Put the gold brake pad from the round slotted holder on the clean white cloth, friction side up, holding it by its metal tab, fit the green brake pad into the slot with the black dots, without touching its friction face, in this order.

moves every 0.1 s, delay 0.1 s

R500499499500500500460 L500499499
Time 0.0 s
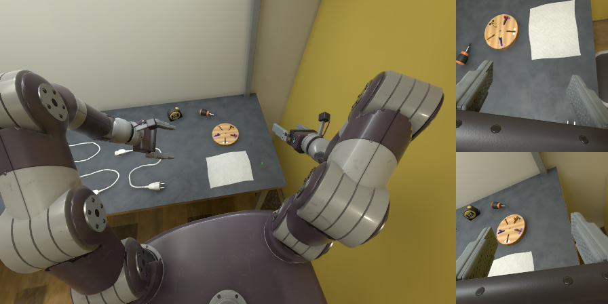C558 R555646372468546583594527522094e562554307 L452648354558575531503537407094e432548298

R498500500499497500460
R495502501498493501460
R489506505495489501466
R482511511492484501500
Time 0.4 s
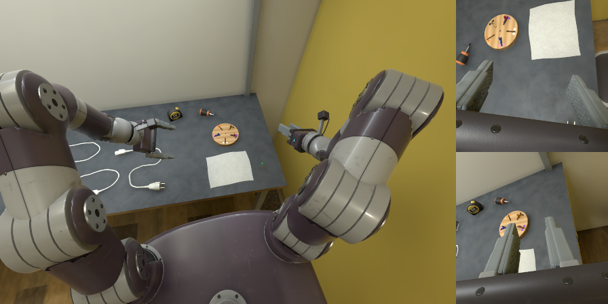C558 R554647373462548579592528527021e563554308 L452648354558575531503537407094e432548298

R473518518490480499500
R467523524489478496500
R465526527489479494500
R464528528490480492500
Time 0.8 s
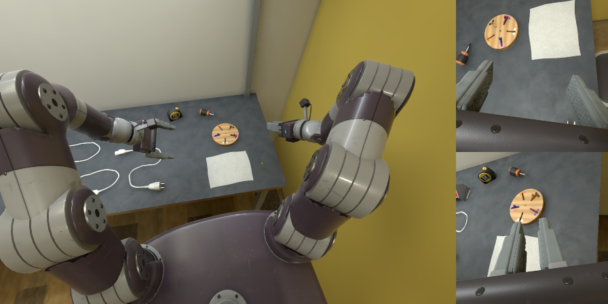C558 R541656383443560556582531549020e562558320 L452648354558575531503537407094e432548298

R465529529492482489500
R466530530494484487500
R466530530496486487500
R467531530498488486500
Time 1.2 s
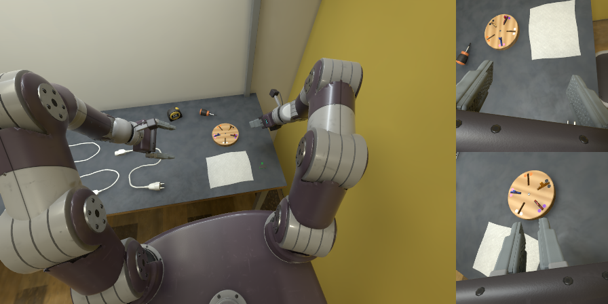C558 R526670396443575532571525566020e554568336 L452648354558575531503537407094e432548298

R468532530501489486500
R469533530503490486500
R473531526505492487500
R479527521506494490500
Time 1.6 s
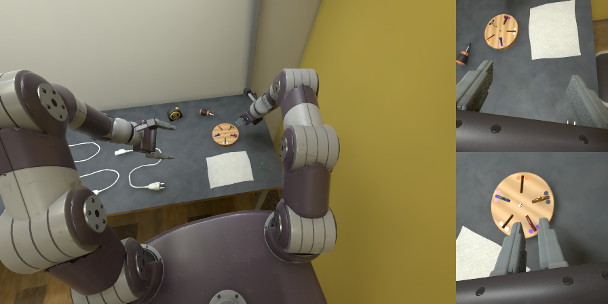C558 R512684408455586524563511577020e541581347 L452648354558575531503537407094e432548297

R485521515505496493500 L500499498
R490515509504498495500
R495508504503499497500
hold
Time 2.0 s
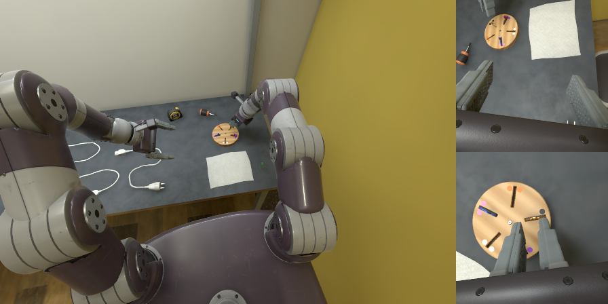C558 R506693414462588527559501581020e534591351 L452648353558575531503537407094e432548297

hold
hold
hold
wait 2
R501498498
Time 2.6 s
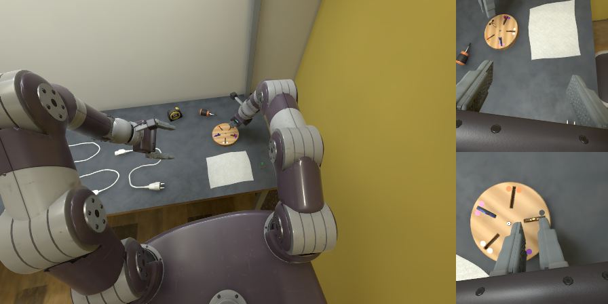C558 R506693415462588528559500581020e533592351 L452648354558575531503537407094e432548297

hold
hold
R499500500
R497504502
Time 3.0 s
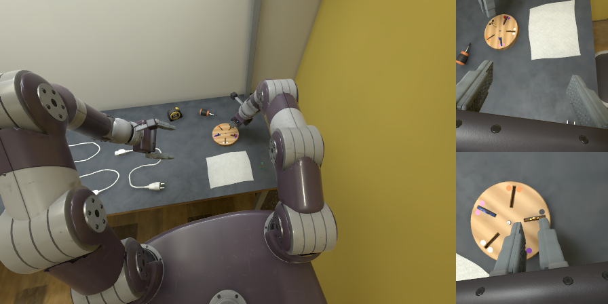C558 R506693415462588528559500581020e533592351 L452648354558575531502537407094e432548297

R495507504
R494509505501500500500
R494509505
R495508503
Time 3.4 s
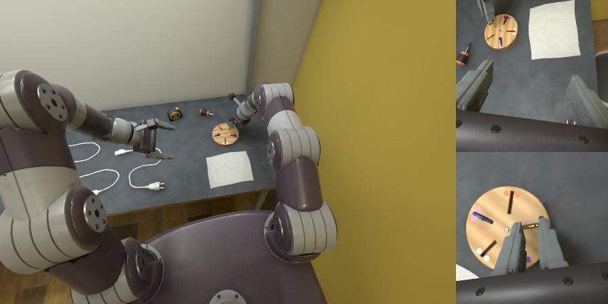C558 R504697417462588528559499581020e532596352 L452648354558575531503537407094e432548297

R497507502
R497506502
R498505501
R499502500
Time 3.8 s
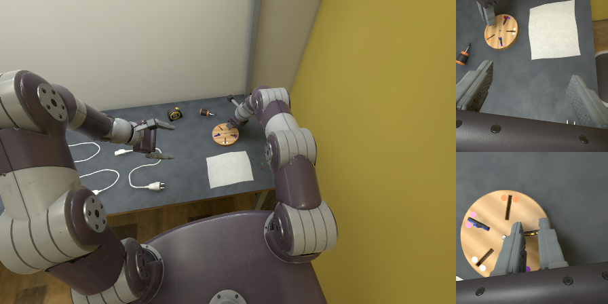C558 R502700418462588528559499581020e531600352 L452648354558575531503537407094e432548297

hold
hold
hold
R500499499500501500497
hold
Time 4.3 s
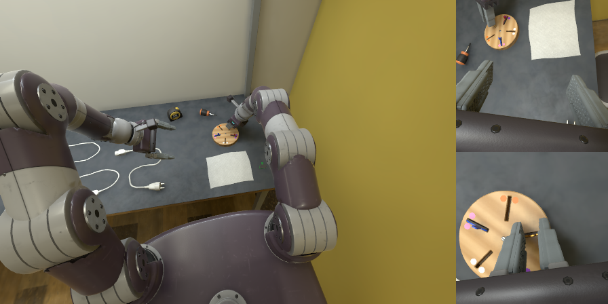C558 R502701418462588528559499581020e531601352 L452648354558575531503537407094e432548297

R500499498500500500497
hold
R501499499500500500497
hold
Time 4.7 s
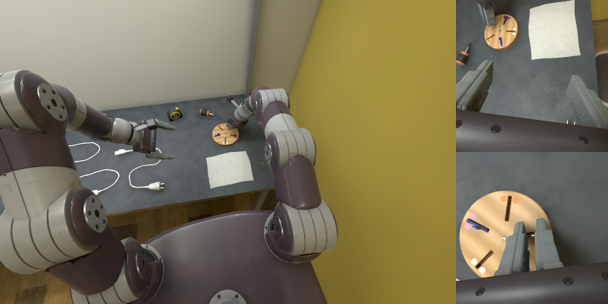C558 R502701418462588528559499581011e531601352 L452648354558575531503537407094e432548297

R500499499501500500497
hold
R500498499500500500497
hold
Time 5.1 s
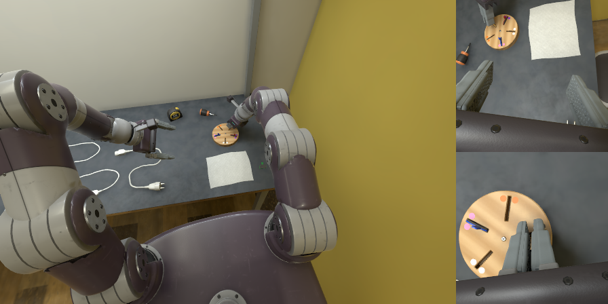C558 R502701418462588529559499581007e531601352 L452648354558575531503537407094e432548297

hold
hold
R500492499
R500482498500501500500
R501472492500510498500
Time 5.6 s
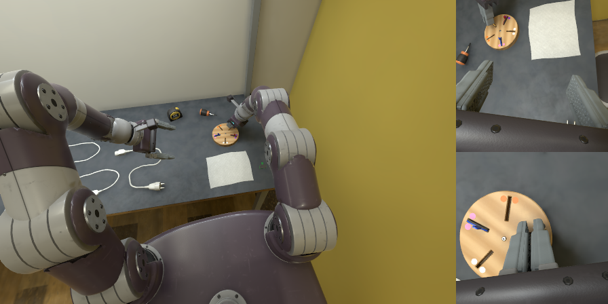C558 R502699418462588529559499581007e531600352 L452648354558575531503537407094e432548297

R501466484500520496500
R501468472501528496500
R501475461502533496500
R503485456504533496500
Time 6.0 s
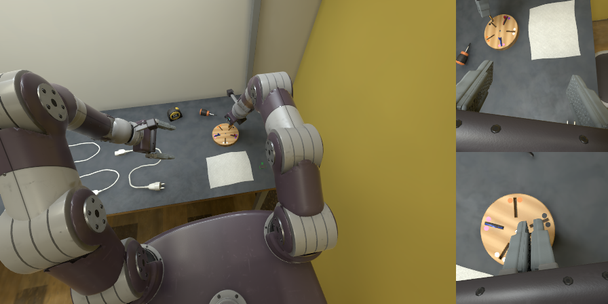C558 R502687412474589538578496562007e526582346 L452648353558575531502536407094e432548297

R504494455505531496500
R504501452506532497500
R504505450508534498500
R503510449511535499500e473511469 Le499500501
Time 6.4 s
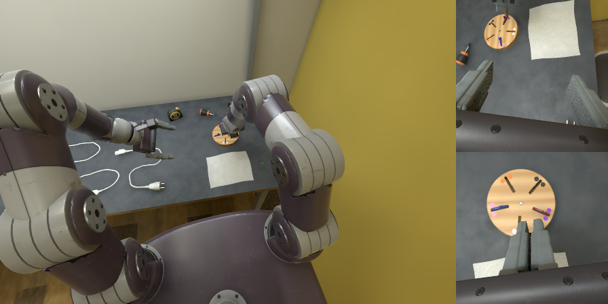C558 R503683394499586551598490518007e518575329 L452648354558575531502536407094e432548298

R503517451514534500500e469520474 Le500500502
R504523458515530501500
R504529467514526501500
R503527478511519500500
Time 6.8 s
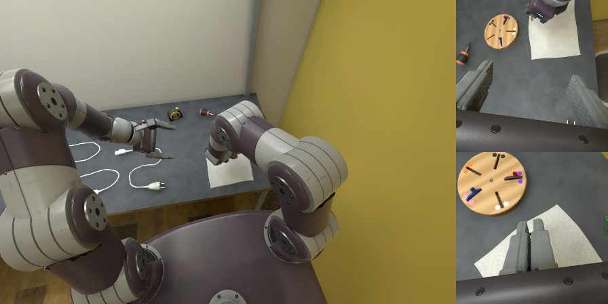C558 R505690374525575561595494468007e507583317 L452648354558575531502537407094e432548298

R502522488507511500500
R501516494504505500500
R500511496
R498506495500500501500
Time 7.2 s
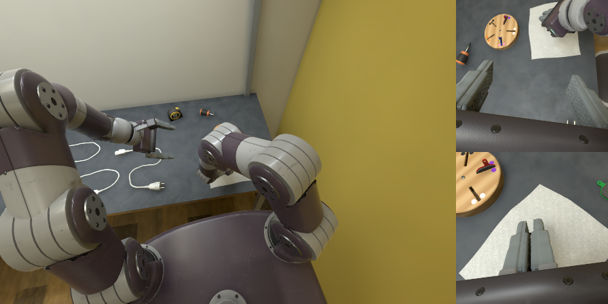C558 R505700368538568563586499449007e500596315 L452648354558575531503537407094e432548298

R497503494500500501500
R497503493
R497503493
R497504494
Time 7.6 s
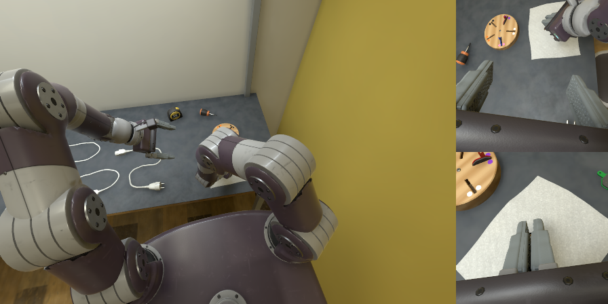C558 R504703366538568563586500449007e498598314 L452648354558575531503537407094e432548298

R498506495
R499507496
R500506496
R500505496
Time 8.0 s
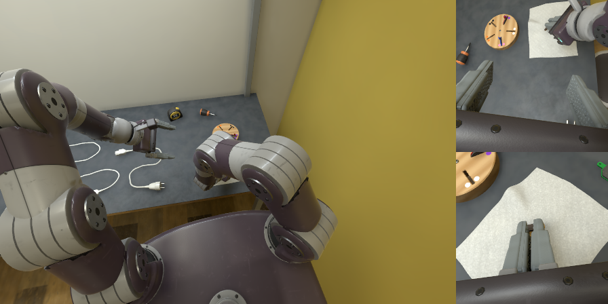C558 R503705364538568563586500449007e497600313 L452648354558575531503537407094e432548298

R500504497
R500503498
hold
hold
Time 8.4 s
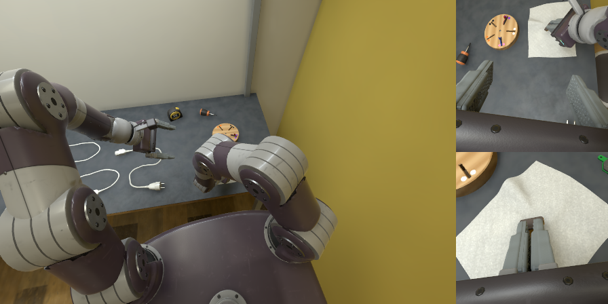C558 R502707362538568563586500449007e496602312 L452648354558575531503537407094e432548298

R501500499500500500529
hold
hold
hold
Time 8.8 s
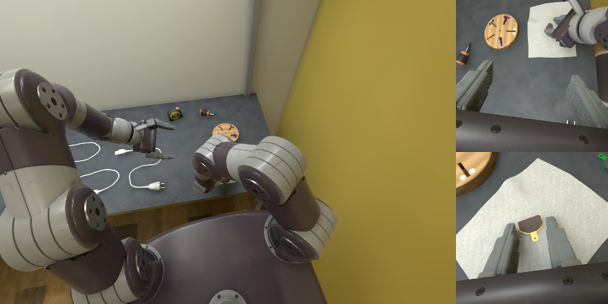C558 R502707362538568563586500449036e496602312 L452648354558575531503537407094e432548298

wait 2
R501493500500502501500
R502486499499505502500
R505484499499513504500
R510485499498521506500
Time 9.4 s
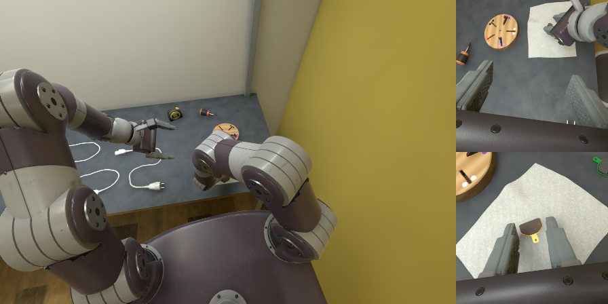C558 R503703362540569560583501444036e496599312 L452648354558575531503537407094e432548298

R515486501497528509500
R519488502497532510500
R521491502498533511500
R521493502499533512500
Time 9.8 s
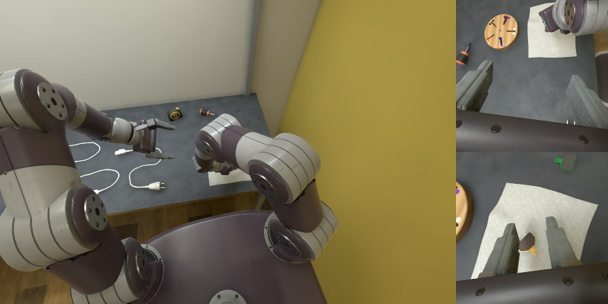C558 R509698363550578538552508415036e499591318 L452648354558575531503537407094e432548298

R522495502500533512500
R522496502501533511500
R521497503501533512500
R521498504502532512500
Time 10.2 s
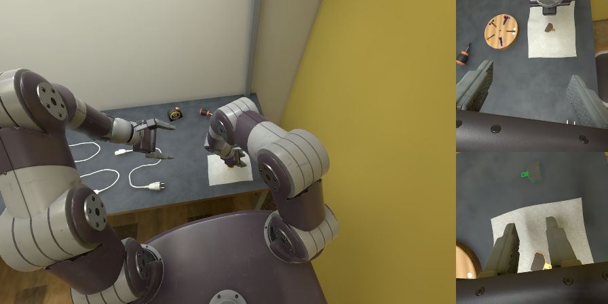C558 R519696364548587513504513401036e507586326 L452648354558575531503537407094e432548298

R521499505503532512500
R520501505504531512500
R520502505505531511500
R519502505505532511500
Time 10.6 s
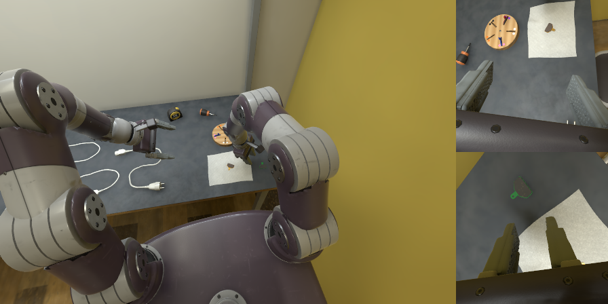C558 R527697367533594498455514412036e519584333 L452648354558575531503537407094e432548298

R518504506506532511500
R518505507507531511500
R517507506508531510500
R516508506508531510500
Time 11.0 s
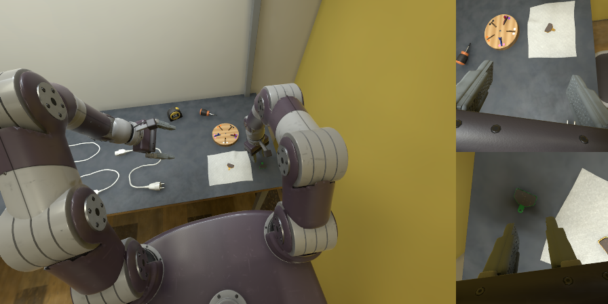C558 R535699370514599495418509444036e531583336 L452648354558575531503537407094e432548298

R513510506508529509500
R510512504507525507500
R505511502505519505500
R502508501504512503500
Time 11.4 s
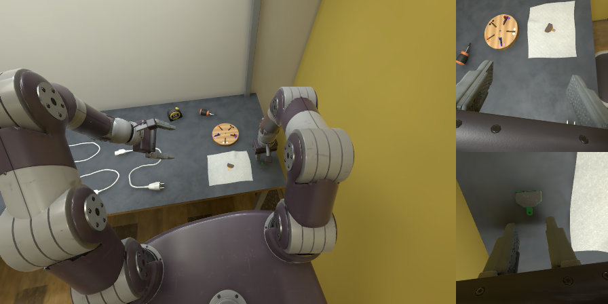C558 R540704373501600502402502483036e540585337 L452648354558575531503537407094e432548298

R500503500502506501500
R500500499
hold
hold
hold
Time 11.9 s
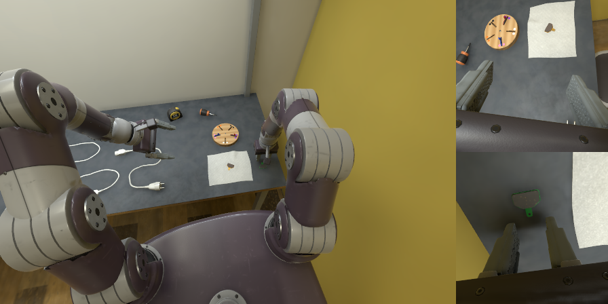C558 R541706373500600505400500491036e541587337 L452648354558575531503537407094e432548298

R500501499
R500502498
R500503497
R500503497501501500500
R501503498
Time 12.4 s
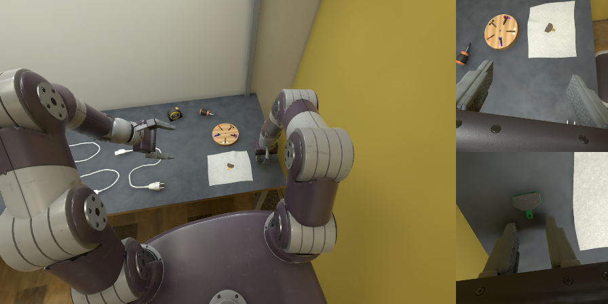C558 R541707372500600505400500491036e541588337 L452648354558575531503537407094e432548298

R501503498
R500504499
R500504499
R500503499
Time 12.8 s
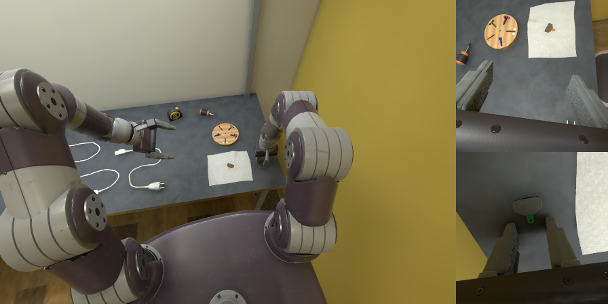C558 R541709372500600505400500492036e541589338 L452648354558575531503537407094e432548298

R500502499
R500502499
R500502499
R500502499
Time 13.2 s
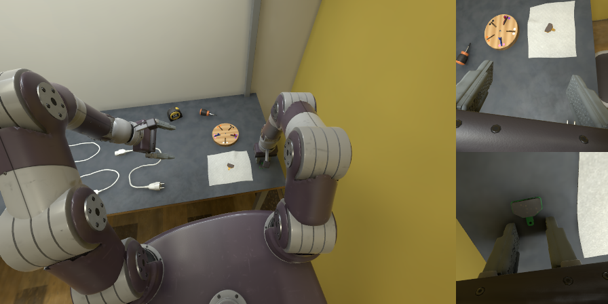C558 R541710372500600505400500492036e541591338 L452648354558575531503537407094e432548298

R500499499
hold
hold
hold
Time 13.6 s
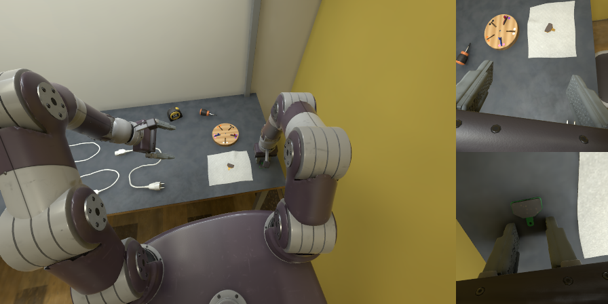C558 R541710372500600505400500491036e541591338 L452648354558575531503537407094e432548298

hold
hold
R500499499500500500464
hold
R500500499
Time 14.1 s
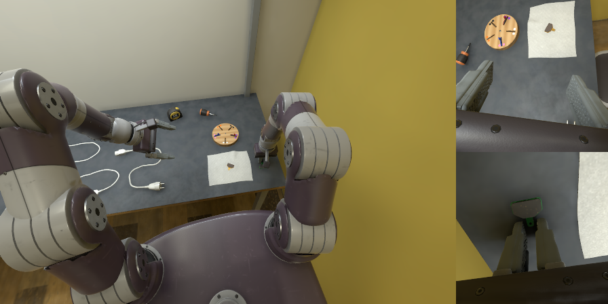C558 R541710372500600505400500491007e541591338 L452648354558575531503537407094e432548298

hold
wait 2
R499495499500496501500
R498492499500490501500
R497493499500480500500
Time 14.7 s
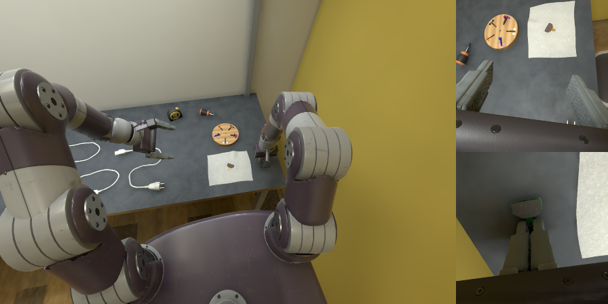C558 R541709372499600505401500487007e541590338 L452648354558575531503537407094e432548298

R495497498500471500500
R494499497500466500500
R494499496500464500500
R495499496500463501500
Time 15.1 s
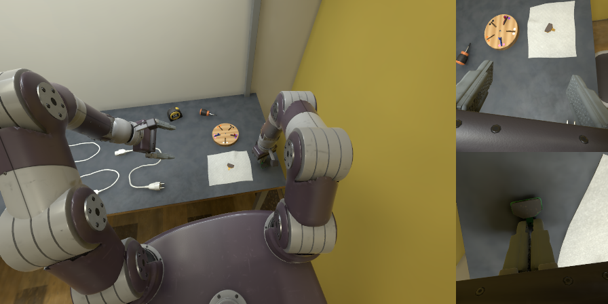C558 R539708371497600504416500446007e541589337 L452648354558575531503537407094e432548298

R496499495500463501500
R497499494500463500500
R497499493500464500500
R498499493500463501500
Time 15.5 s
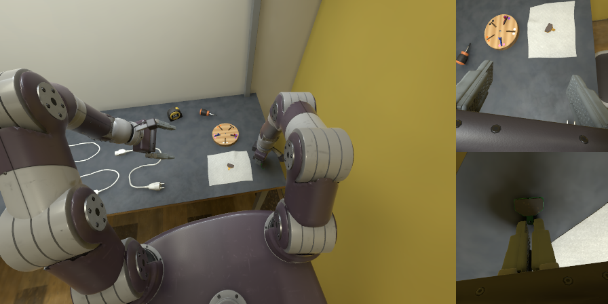C558 R537708369496600502458500409001e540589337 L452648354558575531502537407094e432548298

R499499493500463501500
R500499495500476500500
hold
R500499499500499500500
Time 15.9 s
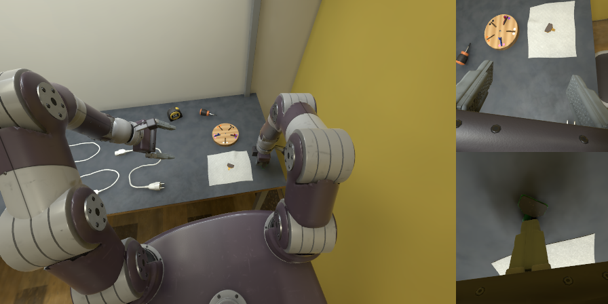C558 R537708367495600500499500400000e540589336 L452648354558575531503537407094e432548298

hold
hold
R500492499500502501536
R500486500501506502500
R500487502502516504500
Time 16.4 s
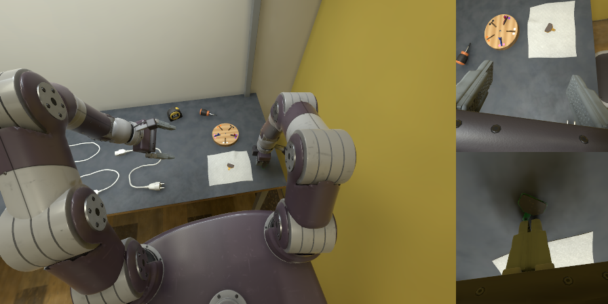C558 R537706367494600500497500400018e540588335 L452648354558575531503537407094e432548298

R500491504502526506500
R500496505502531507500
R500501505503531507500
R500505504502524506500
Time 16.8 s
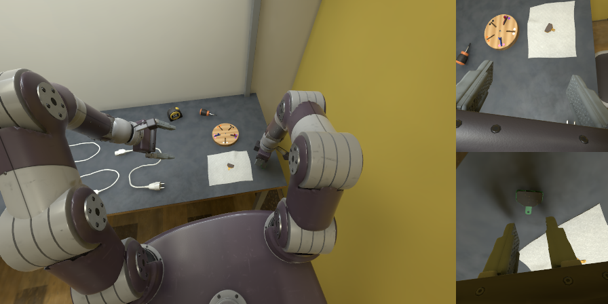C558 R537703369486599507459501409036e543585333 L452648354558575531503537407094e432548298

R500506502502516504500
R500503501501509502500
hold
R500499499
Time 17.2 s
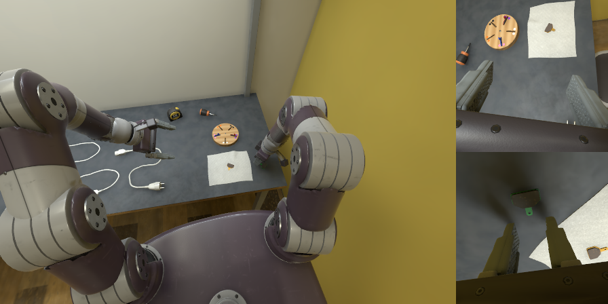C558 R537705371483598512440500420036e544587332 L452648354558575531502537407094e432548298

hold
R500500499
R501502499
R501503498
R501504497
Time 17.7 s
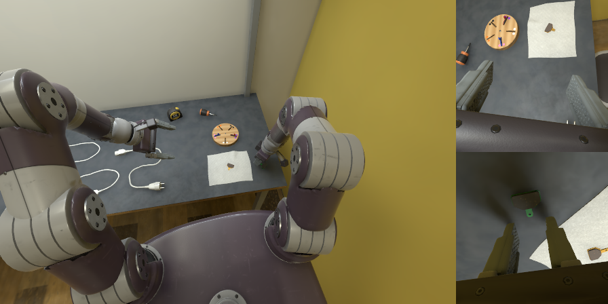C558 R537706370483598512440500420036e545588332 L452648354558575531503537407094e432548298

R501505498
R501504498500499500500
R500503499
R500503499
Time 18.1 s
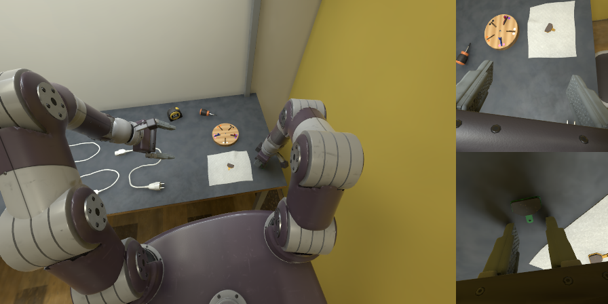C558 R537708370483598512441500419036e545590332 L452648354558575531503537407094e432548298

R500503499
R500503499
R500502499
R500499499
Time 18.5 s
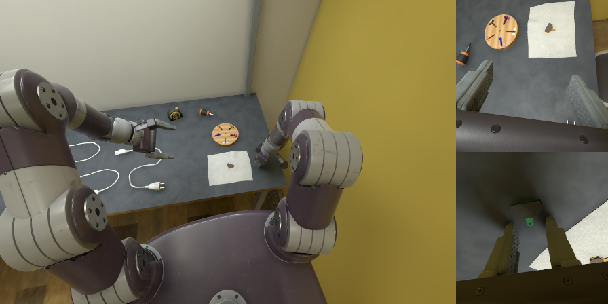C558 R537710370483598512441500419036e545591332 L452648354558575531503537407094e432548298

hold
hold
hold
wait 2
R500499499500500500464
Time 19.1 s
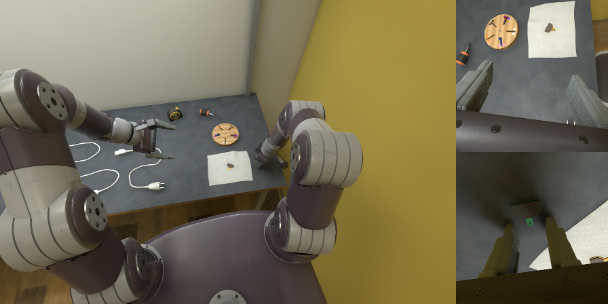C558 R537710370483598512441500419036e545591332 L452648354558575531503537407094e432548298

hold
R500500500
hold
hold
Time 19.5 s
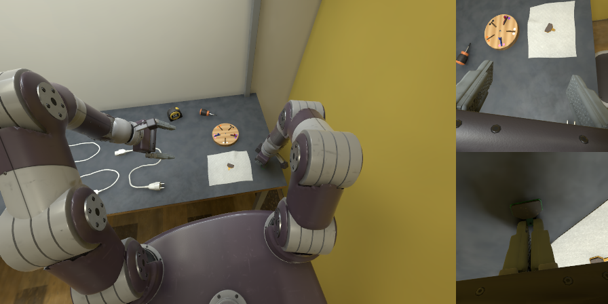C558 R537710370483598512441500419007e545591332 L452648354558575531503537407094e432548298

hold
R499495497501497500500
R499492495501493500500
R498493490500485500500
R498497486499476500500
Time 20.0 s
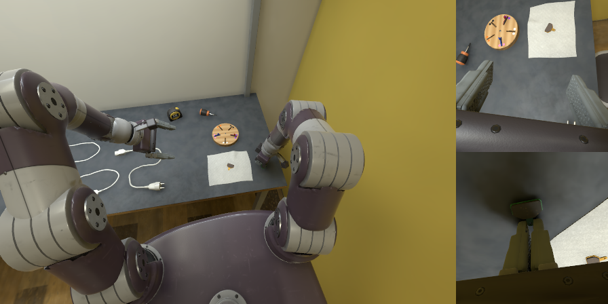C558 R537708369483598512445500416007e545590331 L452648354558575531502537407094e432548298

R498499483499471500500
R499499481500468501500
R499499480500467501500
R500499480500468500500
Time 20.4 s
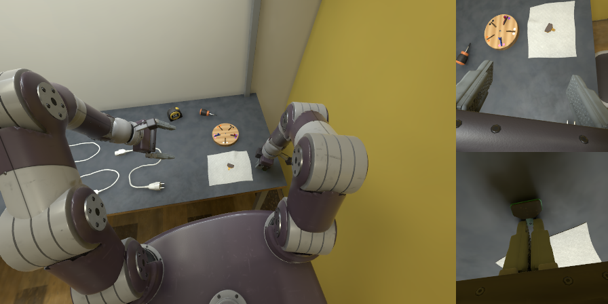C558 R536708362479598503484500401007e546590328 L452648354558575531502537407094e432548298

R501499480500468500500
R501499481500468500500
R502499482500469500500
R502500483499473500500
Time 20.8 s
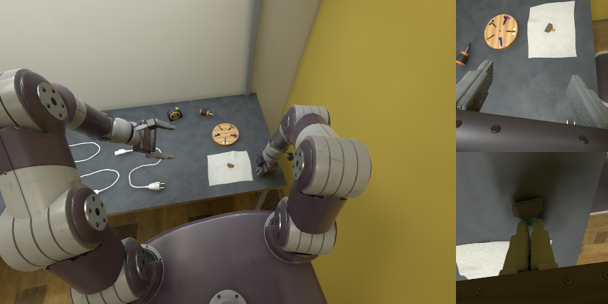C558 R537707354480598494533501405007e545589326 L452648354558575531502537407094e432548298

R502501488500480500500
R501502492500487500500
R500501496500493500500
hold
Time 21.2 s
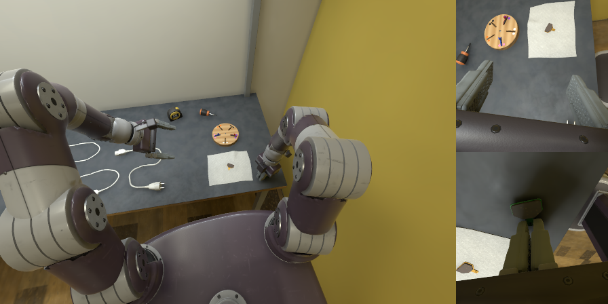C558 R538708349483598488561500421007e545590326 L452648354558575531503537407094e432548298

hold
R500500499
R500501499
R500502499
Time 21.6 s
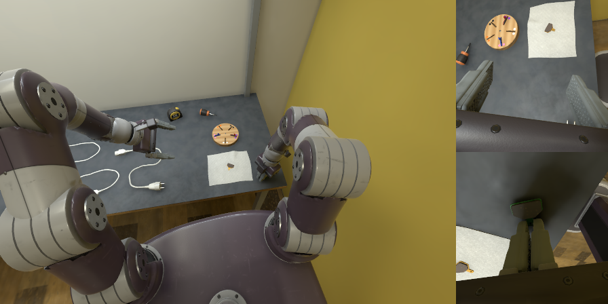C558 R537709349484598487562500422007e545590326 L452648354558575531503537407094e432548298

R500502500
R500502499
R500501499
R500501499
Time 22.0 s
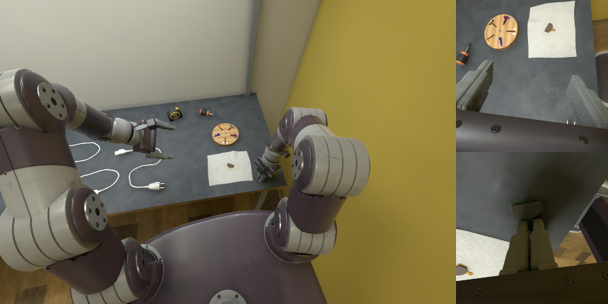C558 R537710349484598487562500422007e545591326 L452648354558575531503537407094e432548298

R500502499
R500499499
hold
hold
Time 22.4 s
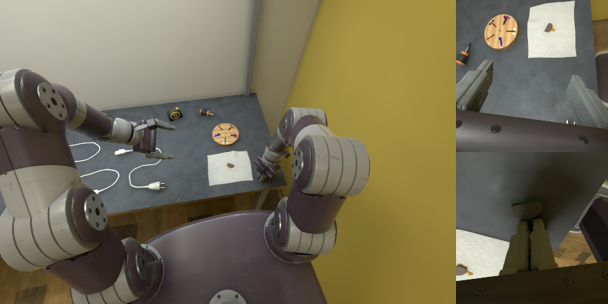C558 R537710349484598487562500422007e545591326 L452648354558575531503537407094e432548298

hold
hold
hold
R500499499500500500529
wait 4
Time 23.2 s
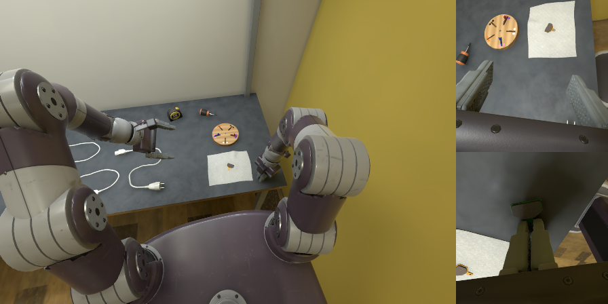C558 R537710349484598487562500422007e545591326 L452648354558575531503537407094e432548298

hold
hold
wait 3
R500497499501500500500
R500491500503501499500
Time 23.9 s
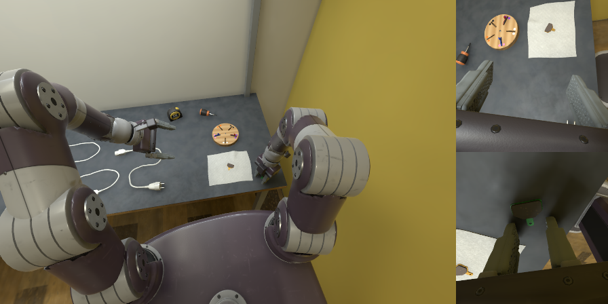C558 R537710349484598487562500422036e545591326 L452648354558575531503537407094e432548298

R500487501509503496500e495481493 Le500500499
R501488502517506488500e486474495 Le500501499
R502491502521508484500
R500494502516505486500
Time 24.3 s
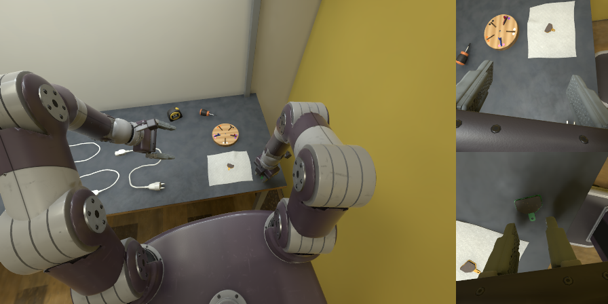C558 R538706350495600506557507419036e542584324 L452648354558575531502537407094e432549298

R499498501510502489500e477492539 Le500500499
R502500500507502489500
R503499500507502490500
R502498498507502490500
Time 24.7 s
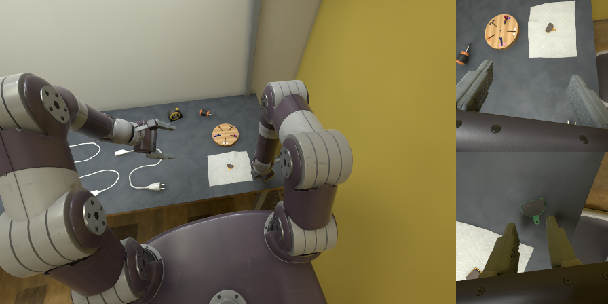C558 R538705350512597521555511417036e532580334 L452649354558575531502536407094e432549297

R502498499508501486500
R503498501512500477500
R505498502515500470500
R505497501516498467500
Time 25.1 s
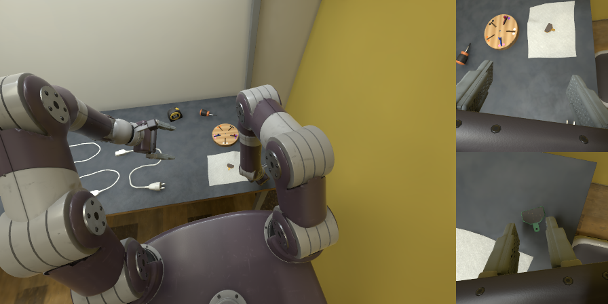C558 R539705351537586535557509418036e518584335 L452649354558575531503537407094e432549298

R504497500514497470500
R502499500511497477500
R502501500508497485500
R502501500504498492500
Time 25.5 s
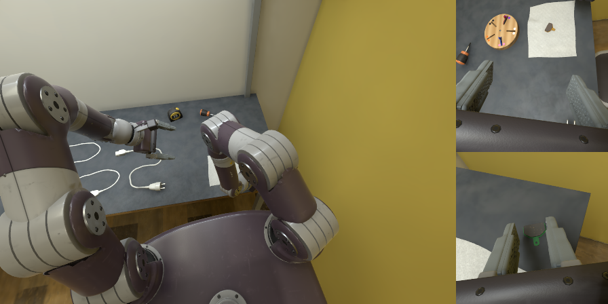C558 R541704351564558550561501421036e498601330 L452649354558575531503537407094e433549298

hold
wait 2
R500500499
R499502498
R499504498
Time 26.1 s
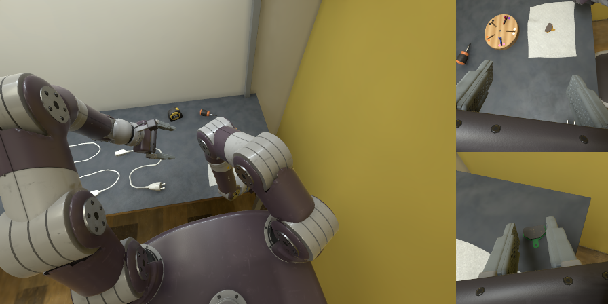C558 R541704351566554552562500422036e495605328 L452649354558575531503537407094e432549298

R500505499
R501505499
R501505499
R500504499
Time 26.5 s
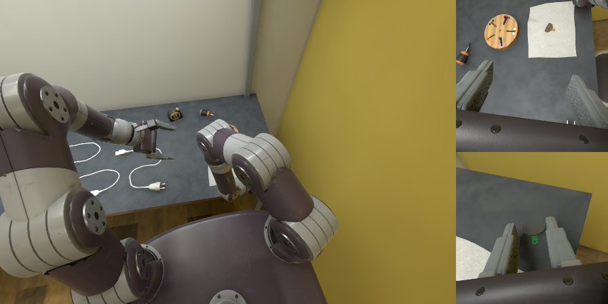C558 R540707351566554552562500422036e495608328 L452649354558575531503537407094e432549298

R500503500
R501503499
R501503499
R500502499
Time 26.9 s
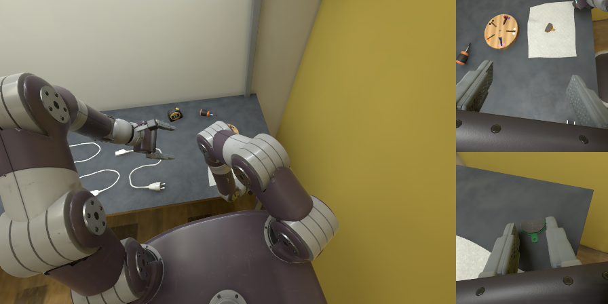C558 R540708351566554552562500422036e495609328 L452649354558575531503537407094e432549298

R500502500
R500499499
hold
R501500500
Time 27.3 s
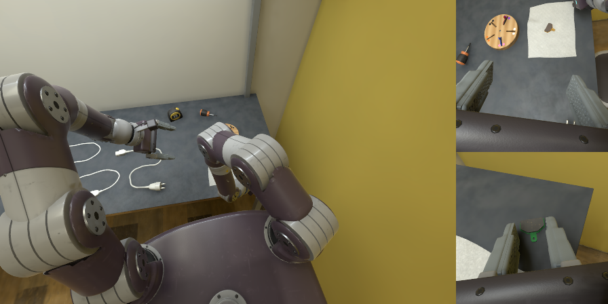C558 R540709351566554553562500422036e494610328 L452649354558575531503537407094e432549298

hold
hold
hold
hold
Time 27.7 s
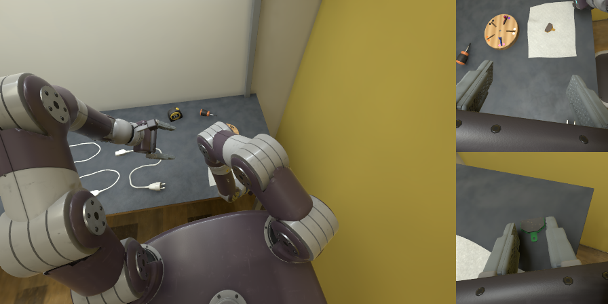C558 R540709351566554553562500422036e495610328 L452649354558575531503537407094e433549298

R502499500
hold
hold
hold
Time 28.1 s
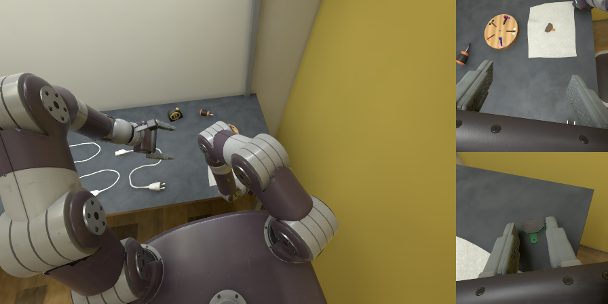C558 R541709351566554552562500422036e495610328 L452649354558575531503537407094e432549298

R500500499500499500464
hold
hold
hold
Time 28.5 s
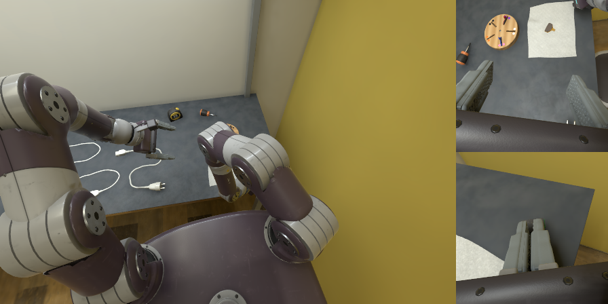C558 R540709351565554553563500422007e495610328 L452649354558575531503537407094e432549298

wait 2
R500493500501501502500
R499485502502501505500
R496477507504503511500
R492472515506504518500
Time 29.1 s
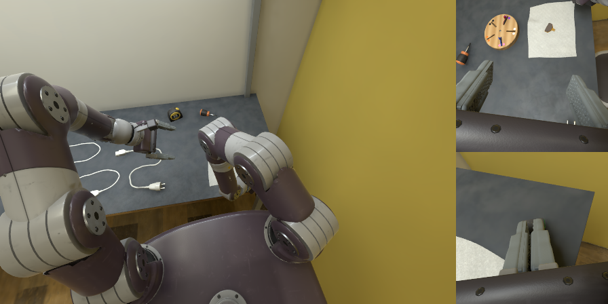C558 R540705352562557553562505422007e496606328 L452649354558575531503537407094e433549298

R488472525508507526500
R483474535508509530500
R480478541507510532500
R478482543505511533500
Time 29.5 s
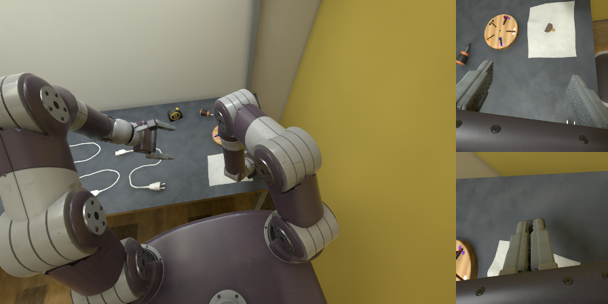C558 R533693365543572554545535418007e507585331 L452649354558575531503537407094e432549298

R477486545503512533500
R477489546501513532500
R476492546499514532500
R476495546498514532500
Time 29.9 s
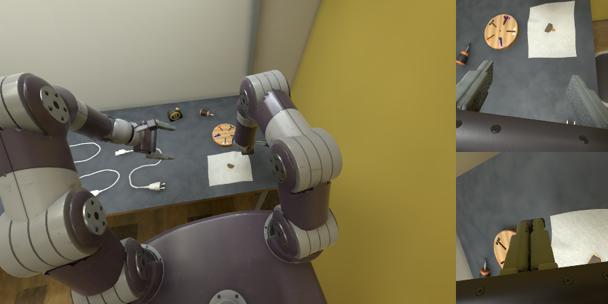C558 R523688384515584552507551414007e520574333 L452649354558575531503537407094e432549298

R477498543496513531500
R480500539494513528500e520533492 Le500500502
R481503537492513528500
R478507537490514529500e514544512 Le500501502
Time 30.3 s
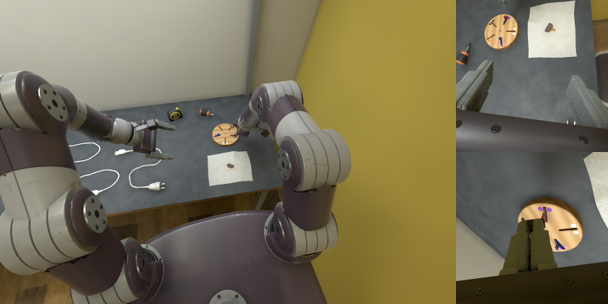C558 R514687402487589544469539413007e529579334 L452648354558575531503537407094e432548298

R479512532490513527500
R484517525490511523500
R490517515493508518500
R494515506495505512500
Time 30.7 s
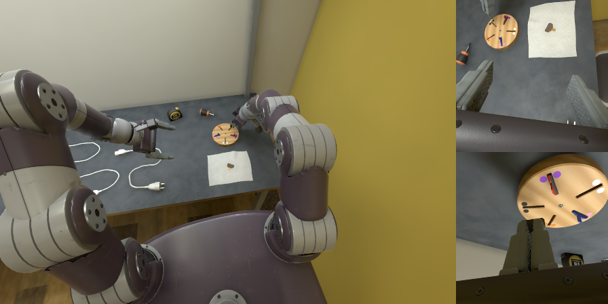C558 R507693415462586534444508417007e534597341 L452648354558575531503537407094e432548297

R496509501498503507500
R498504499
R499501499500501500500
hold
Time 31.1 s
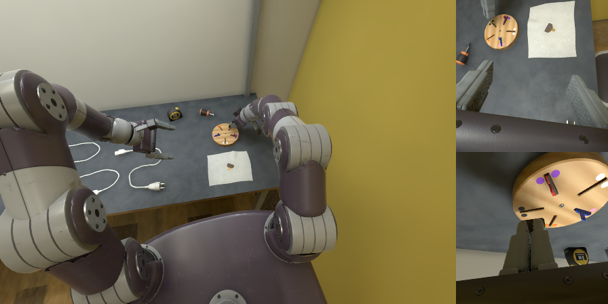C558 R506696416456584533441501419007e536604343 L452648354558575531503537407094e432548298

hold
hold
R500499498
R500499498
R500501498501499500500
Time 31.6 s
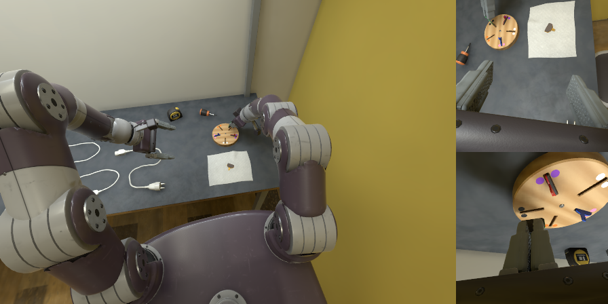C558 R505696416457584533441501420007e535604343 L452648354558575531503537407094e432548298

R500502499
R500502499501499500500
R500502499
R500502499501500500500
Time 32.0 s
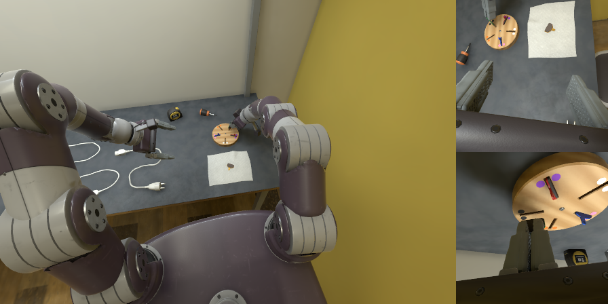C558 R505698416456583533442502419007e535605343 L452648354558575531503537407094e432548298

R500502499
R500502499
R500503499
R500502499
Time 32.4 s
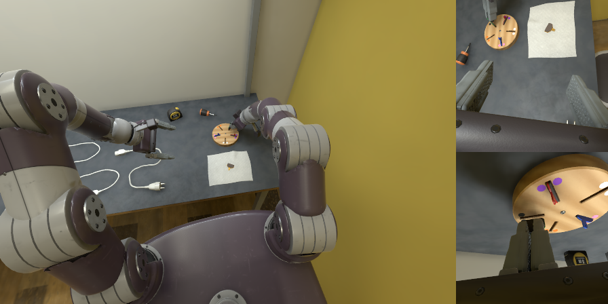C558 R505699416456583534442502419007e535606343 L452648354558575531503537407094e432548298

R500502499
R500502499
R500502499
R500502499
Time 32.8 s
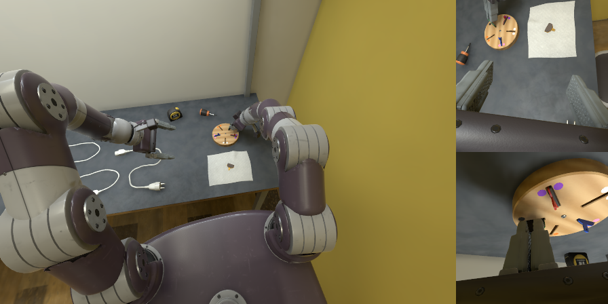C558 R505701416456583534442502419007e535608343 L452648354558575531503537407094e432548298

R500503499
R500503499
R500503499
R500502499
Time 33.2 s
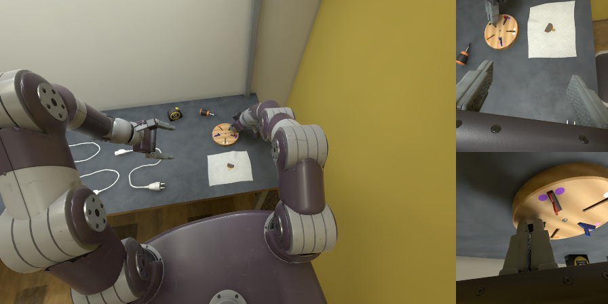C558 R505702416456583534442502419007e535609343 L452648354558575531503537407094e432548298

R500502499
hold
R500501499
hold
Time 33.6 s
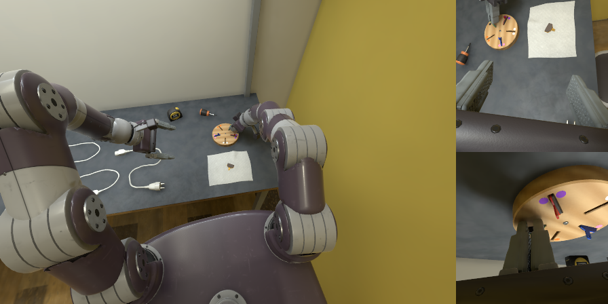C558 R505703416456583534442502419007e535610344 L452648354558575531503537407094e432548298

R500499499
hold
hold
hold
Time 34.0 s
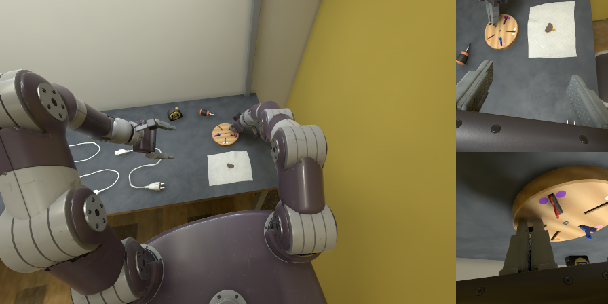C558 R505703416456583534442502419007e535610343 L452648354558575531503537407094e432548298

hold
hold
R500499499500500500510
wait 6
R502495498
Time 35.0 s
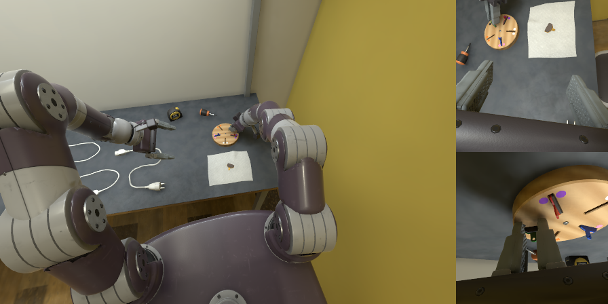C558 R505703416456583534442502419017e535610343 L452648354558575531503537407094e432548298

R503488497
R504478495
R506469493
R509462493
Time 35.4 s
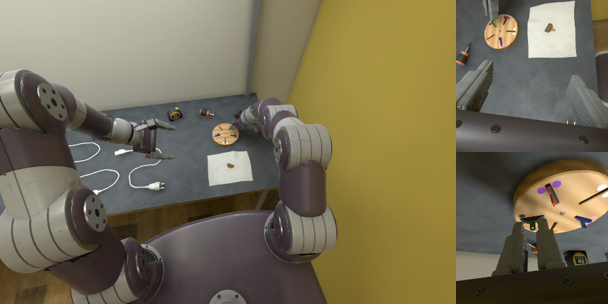C558 R507697415456583534442503419017e536606342 L452648354558575531502536407094e432548297

R510458492
R510458491
R509460492
R507468493
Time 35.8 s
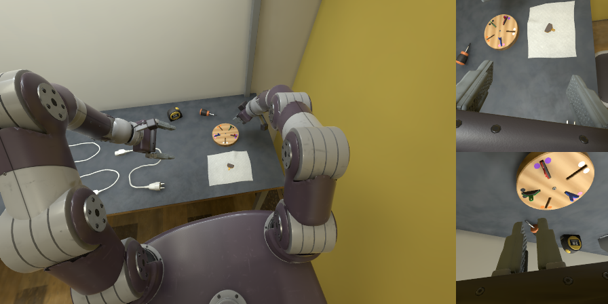C558 R511680412456583535441503419017e538590338 L452648354558575531502537407094e432548298

R505476495
R503487497
R501494499
hold
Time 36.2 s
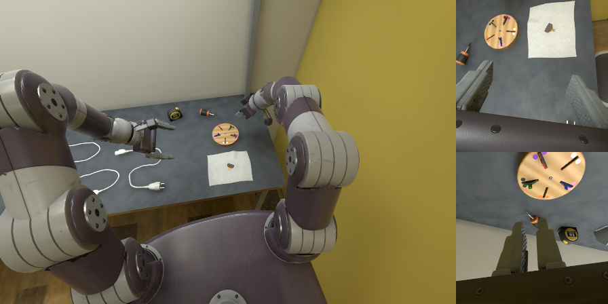C558 R513671410456583534442503419017e540582335 L452648354558575531502537407094e432548298

hold
R500499498500500500540
R500499498500500500540
R500499499500500500540
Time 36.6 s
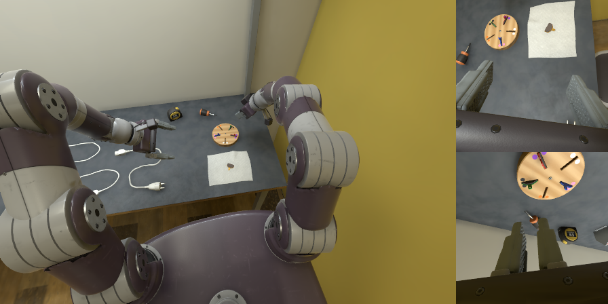C558 R513671410456583534442502419034e540582335 L452648354558575531503537407094e432548298

R500499499500500500540
R500499499500500500536
hold
hold
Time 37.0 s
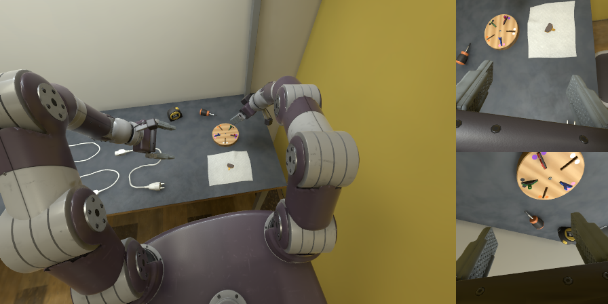C558 R513671410456583534442502419094e540582335 L452648354558575531503537407094e432548298

hold
hold
hold
hold
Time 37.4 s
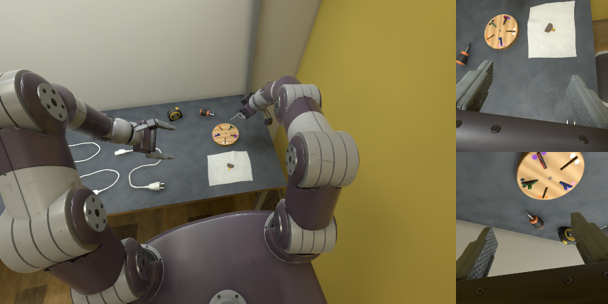C558 R513671410456583534442502419094e540582335 L452648354558575531503537407094e432548298

hold
hold
hold
hold
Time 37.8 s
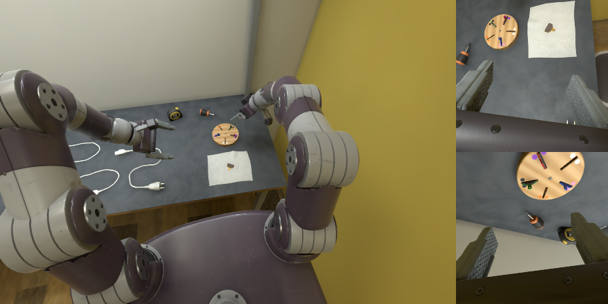C558 R513671410456583534442502419094e540582335 L452648354558575531503537407094e432548298

done
